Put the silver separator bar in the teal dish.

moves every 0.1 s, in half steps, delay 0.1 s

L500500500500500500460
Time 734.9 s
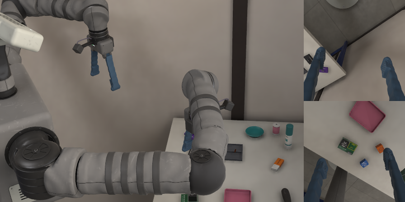C533 R522744544500600500559500419124e517684460 L445723632500600500441500581124e370662669

L510500501500496500460
L523502502500488500460
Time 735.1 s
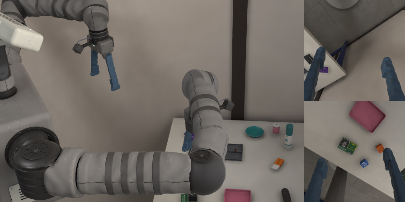C533 R522744544500600500559500419124e517684460 L445723632500600500441500580124e370662669

L545504504497478500500
L567508505497468500500
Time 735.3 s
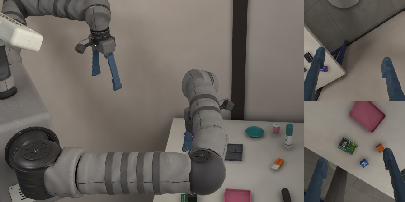C533 R522744544500600500559500419124e517684460 L448723633500600500436500577110e373661669

L584512507497460500460
L592514507497456500460
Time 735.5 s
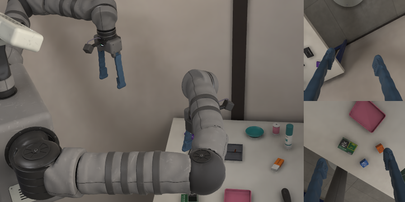C533 R522744544500600500559500419124e517684460 L455724633499600499428500569071e379660668

L595516507497454500460
L596520508497452497461
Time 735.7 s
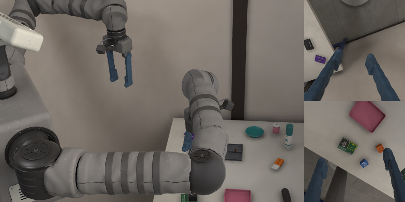C533 R522744544500600500559500419124e517684460 L463725634499600498419501559032e386659667

L596524508497452497500
L594526508497452497500
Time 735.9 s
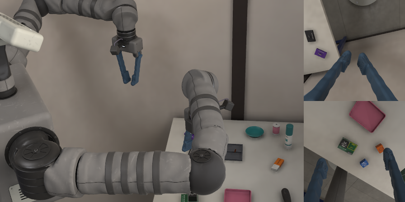C533 R522744544500600500559500419124e517684460 L471727634500600497412501547013e393659666

L594530508499452499500
L592534507499452499500
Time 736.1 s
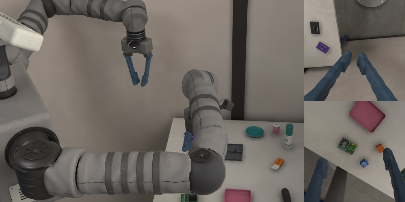C533 R522744544500600500559500419124e517684460 L479729635500600496406501534013e400661665

L591540508499452499500
L588544509497452497500
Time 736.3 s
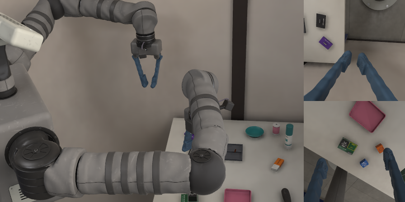C533 R522744544500600500559500419124e517684460 L487733636500600495402501520013e407662663

L585548509497452497500
L582552509497454497500
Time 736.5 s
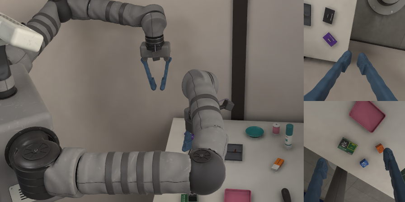C533 R522744544500600500559500419124e517684460 L494737636501600494400501506013e413665661

L579558506499454499500
L575564508499452499500
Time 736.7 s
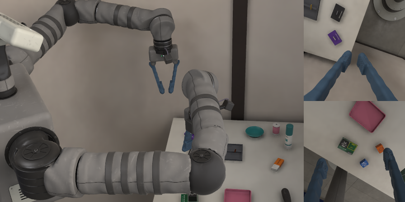C533 R522744544500600500559500419124e517684460 L501741637502600493400501493013e418668659

L571570506499452499500
L565574506497452497500
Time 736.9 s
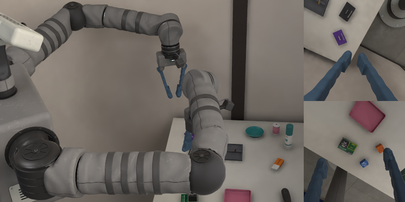C533 R522744544500600500559500419124e517684460 L507747637502600493402501478013e424672656

L558578505497452497500
L553582505497452497500
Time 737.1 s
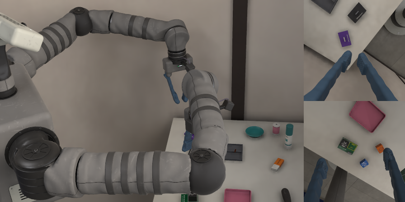C533 R522744544500600500559500419124e517684460 L512753638504600492406501465013e428677654

L546584507499454499500
L538584506499456499500
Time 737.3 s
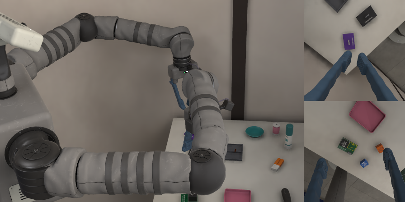C533 R522744544500600500559500419124e517684460 L517761638505600492412500452013e432681652

L530572503499462499500
L520556502499472499500
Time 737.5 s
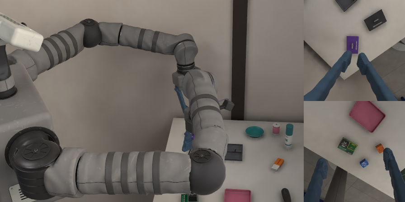C533 R522744544500600500559500419124e517684460 L519767638505600492419500442013e434686650

L511536502499482499500
hold
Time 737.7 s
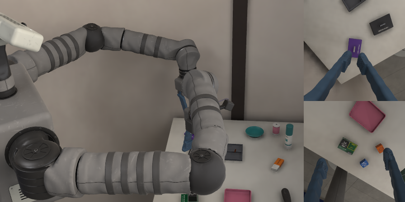C533 R522744544500600500559500419124e517684460 L521771638506599492423500437013e435688649

hold
hold
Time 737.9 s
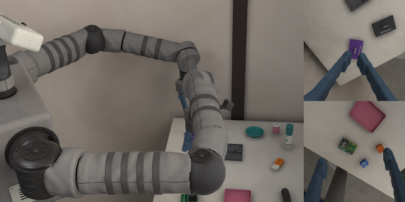C533 R522744544500600500559500419124e517684460 L521772639507599492424500436013e435689649

L499502499
L501514496
L503528491
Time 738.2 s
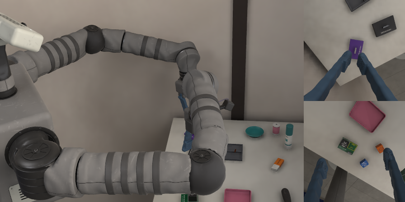C533 R522744544500600500559500419124e517684460 L521772639507599492424500435013e435689649

L502550489
L502564489
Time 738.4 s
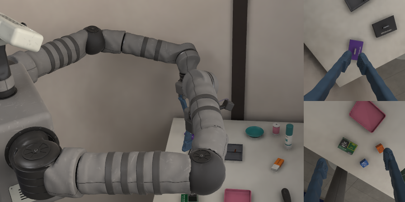C533 R522744544500600500559500419124e517684460 L521775638507599492424500435013e436691648

L501566490
L504554493
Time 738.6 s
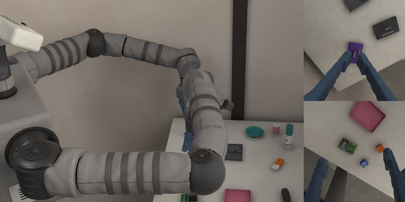C533 R522744544500600500559500419124e517684460 L521780637506599492424500436013e437695647

L503538497
L503526497
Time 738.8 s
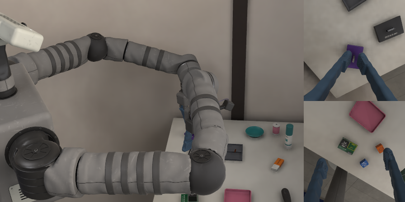C533 R522744544500600500559500419124e517684460 L522785636506599492424500435013e437697646

L501514499
hold
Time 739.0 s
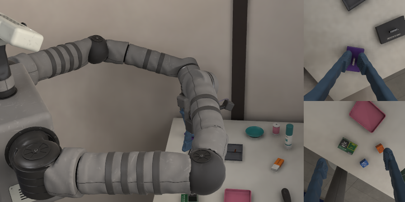C533 R522744544500600500559500419124e517684460 L522787636507599492424500436013e438698646

hold
L500502500500500500487
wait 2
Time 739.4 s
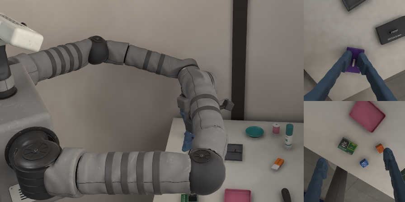C533 R522744544500600500559500419124e517684460 L522787636507599492424500436013e438698646

hold
hold
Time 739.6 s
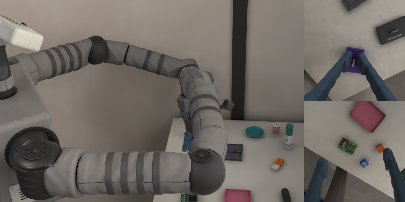C533 R522744544500600500559500419124e517684460 L522787636507599492424500436003e438698646

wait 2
L500498500
L500494500
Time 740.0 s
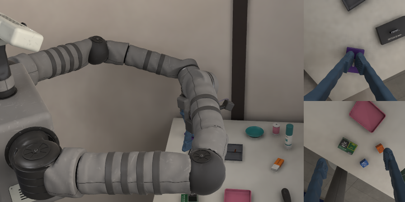C533 R522744544500600500559500419124e517684460 L522787636507599492424500436003e438698646

L500490500
L500484500
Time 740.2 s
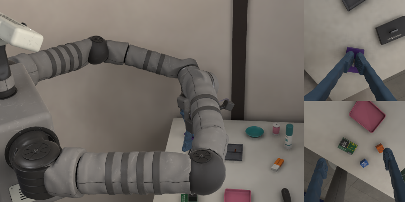C533 R522744544500600500559500419124e517684460 L522787636507599492424500436003e438698646

L500480500
L500474500
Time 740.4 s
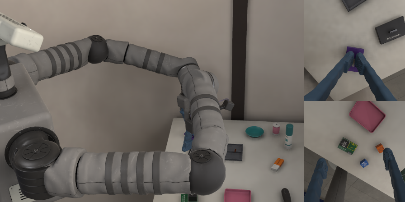C533 R522744544500600500559500419124e517684460 L522785636507599492424500436003e437697646

L500468500
L500468500
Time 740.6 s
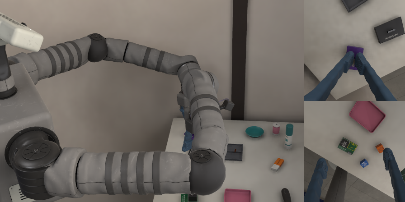C533 R522744544500600500559500419124e517684460 L522783636507599492424500436003e437695647

L500476500
hold
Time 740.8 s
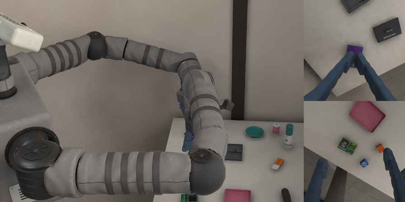C533 R522744544500600500559500419124e517684460 L522780636507599492424500436003e437694647

L500496500
hold
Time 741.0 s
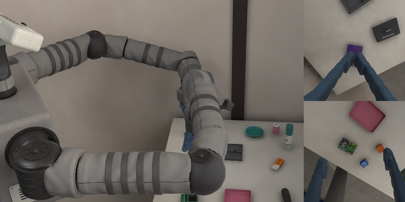C533 R522744544500600500559500419124e517684460 L522780636507599492424500436003e437693647

hold
L500498500
L503496500500498497500
L507496501500496497500
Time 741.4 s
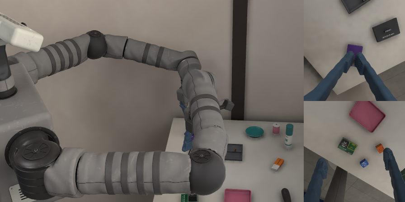C533 R522744544500600500559500419124e517684460 L522779636507599492424500435003e437693647

L513496501500492494500
L523496499497488492500
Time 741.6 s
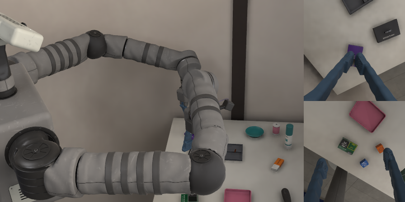C533 R522744544500600500559500419124e517684460 L523779636508599492425501434003e437693647

L534496499497484486500
L550494500495478482500
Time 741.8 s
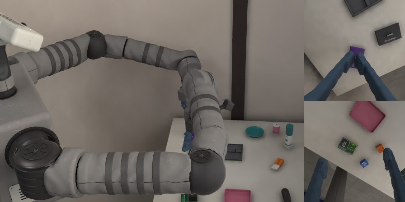C533 R522744544500600500559500419124e517684460 L525779636512599491428503431003e437694647

L562496501495470476500
L571496501495466473500
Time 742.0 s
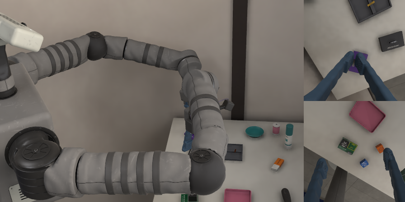C533 R522744544500600500559500419124e517684460 L530778636518598491434506425003e437695647

L574500501493464472500
L575500499493464469500
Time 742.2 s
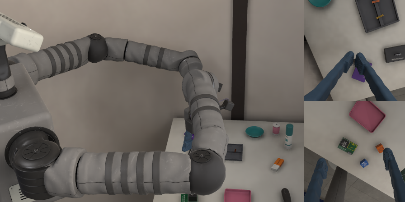C533 R522744544500600500559500419124e517684460 L536778636527596492443509419003e437697646

L576500500493464469500
L575500502495464470500
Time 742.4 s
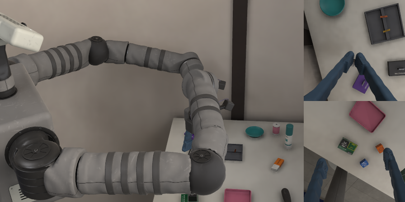C533 R522744544500600500559500419124e517684460 L543778636536593493453512413003e438700645

L575500502495464470500
L574502501495464470500
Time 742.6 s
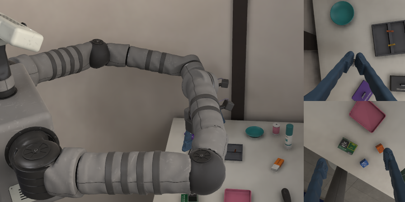C533 R522744544500600500559500419124e517684460 L549778636544590496463513408003e439702644

L575502502495464470500
L575504502495464470500
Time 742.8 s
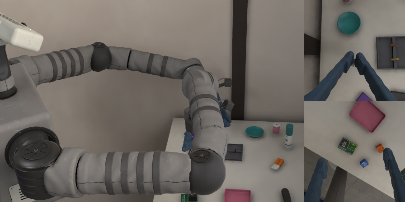C533 R522744544500600500559500419124e517684460 L555778636551586499474514404003e441704642

L575506502495464470500
L575506502495464470500
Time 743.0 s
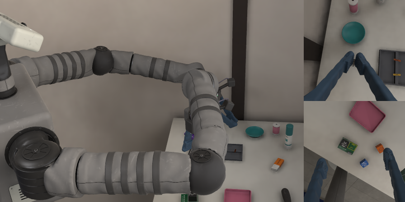C533 R522744544500600500559500419124e517684460 L562779637558582503486514402003e443707638

L572506502495464470500
L569506502493464472500
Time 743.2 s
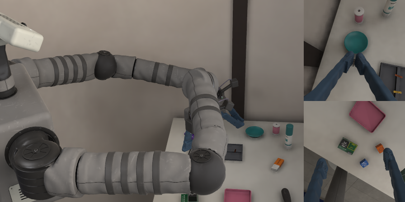C533 R522744544500600500559500419124e517684460 L568779637564577508497513401003e445709634

L564508502495468473500
L552508503496474477500
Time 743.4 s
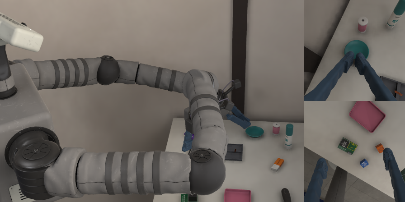C533 R522744544500600500559500419124e517684460 L574780637568572513508510401003e448712629

L537508502498482484500
L521504501
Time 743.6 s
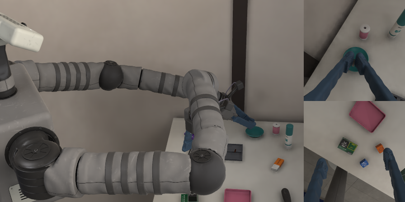C533 R522744544500600500559500419124e517684460 L577780637571568517515509401003e450714624

L508502500501494496500
L503502500
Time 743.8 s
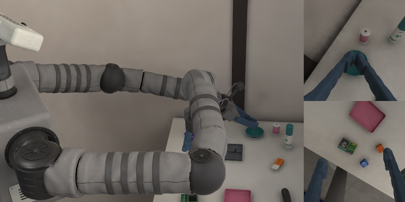C533 R522744544500600500559500419124e517684460 L578781637572567518517509402003e451714623

hold
hold
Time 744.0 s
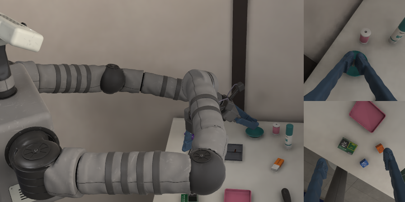C533 R522744544500600500559500419124e517684460 L578781637572567519517509402003e451714622

hold
L503512500
L504526498
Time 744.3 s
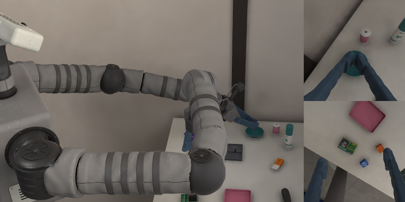C533 R522744544500600500559500419124e517684460 L578781637572567519517509402003e451715622

L504532498
L503528500
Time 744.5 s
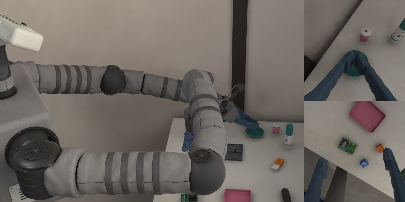C533 R522744544500600500559500419124e517684460 L579783637572567519517509402003e452716619

L501518501
L500510500
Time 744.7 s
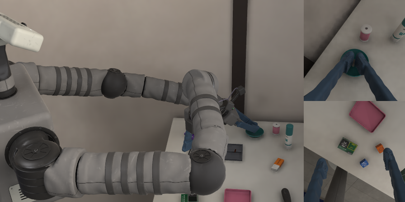C533 R522744544500600500559500419124e517684460 L579786637572567519517509402003e453717617

hold
hold
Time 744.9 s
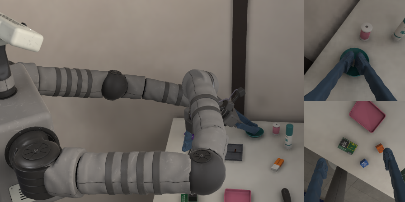C533 R522744544500600500559500419124e517684460 L579786637572567519517509402003e453717617

L500500500499500501510
L500500500499500501504
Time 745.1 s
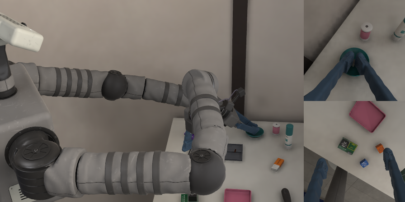C533 R522744544500600500559500419124e517684460 L579786637572567519517509402003e453717616

hold
hold
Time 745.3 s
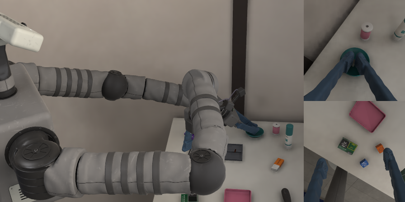C533 R522744544500600500559500419124e517684460 L579786637572567519517509402015e453717616

L500498500
L497488497
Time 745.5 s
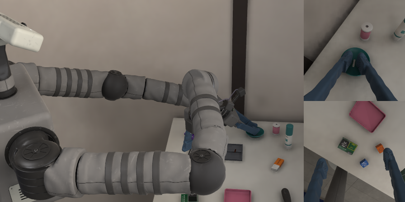C533 R522744544500600500559500419124e517684460 L579786637572567519517509402010e453717616

L491476497
L480456495
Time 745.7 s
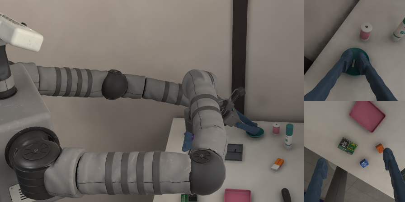C533 R522744544500600500559500419124e517684460 L579785636572567519517509402010e452716619

L466438493500500500540e461456595
L450418489499500499540
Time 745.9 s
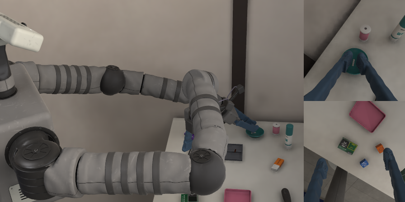C533 R522744544500600500559500419124e517684460 L577780636572567519517509402010e449713626

L437410485500500500540
L432414482499502501540
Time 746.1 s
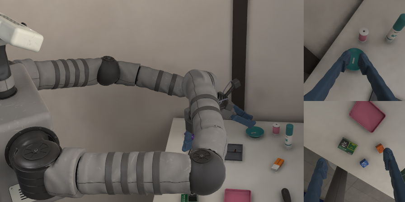C533 R522744544500600500559500419124e517684460 L572772635572567519518509402042e445708635

L434424482499502501518
L454450487
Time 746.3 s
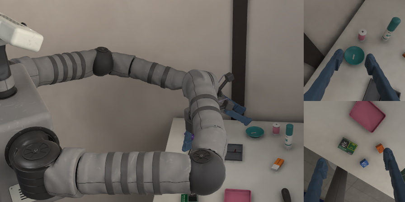C533 R522744544500600500559500419124e517684460 L566765633572567519517509402050e440704642

L476476494
hold
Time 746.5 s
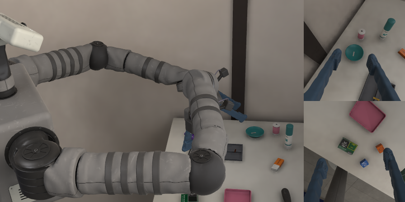C533 R522744544500600500559500419124e517684460 L563762632572567518517509402060e438702645

hold
hold
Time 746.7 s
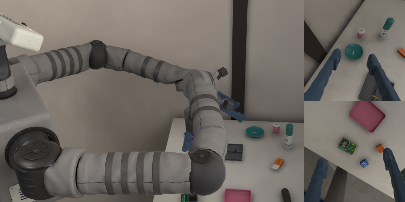C533 R522744544500600500559500419124e517684460 L563763633572567518517508402060e438702645

L500498500
hold
hold
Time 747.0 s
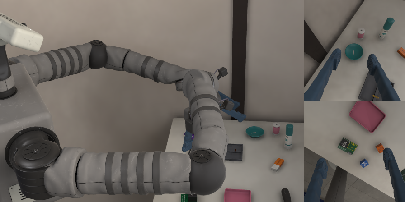C533 R522744544500600500559500419124e517684460 L563762633572567518517508402060e438702645

L500500500
hold
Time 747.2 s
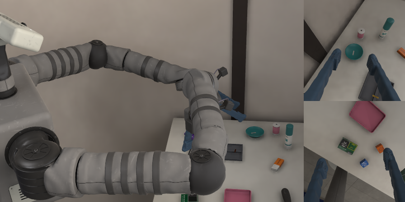C533 R522744544500600500559500419124e517684460 L563762633572567518517508402060e438702645

hold
hold
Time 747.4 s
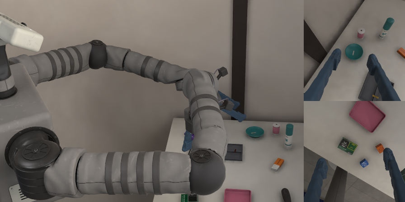C533 R522744544500600500559500419124e517684460 L563762633572567518517508402060e438702645

hold
hold
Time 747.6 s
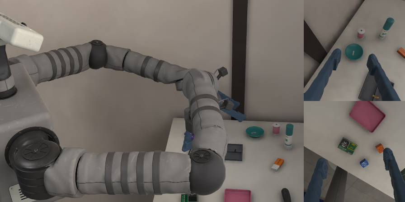C533 R522744544500600500559500419124e517684460 L563762633572567518517508402060e438702645

hold
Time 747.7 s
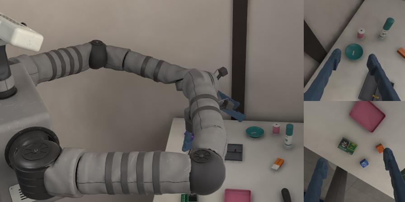C533 R522744544500600500559500419124e517684460 L563762633572567518517508402060e438702645

hold
hold
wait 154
done
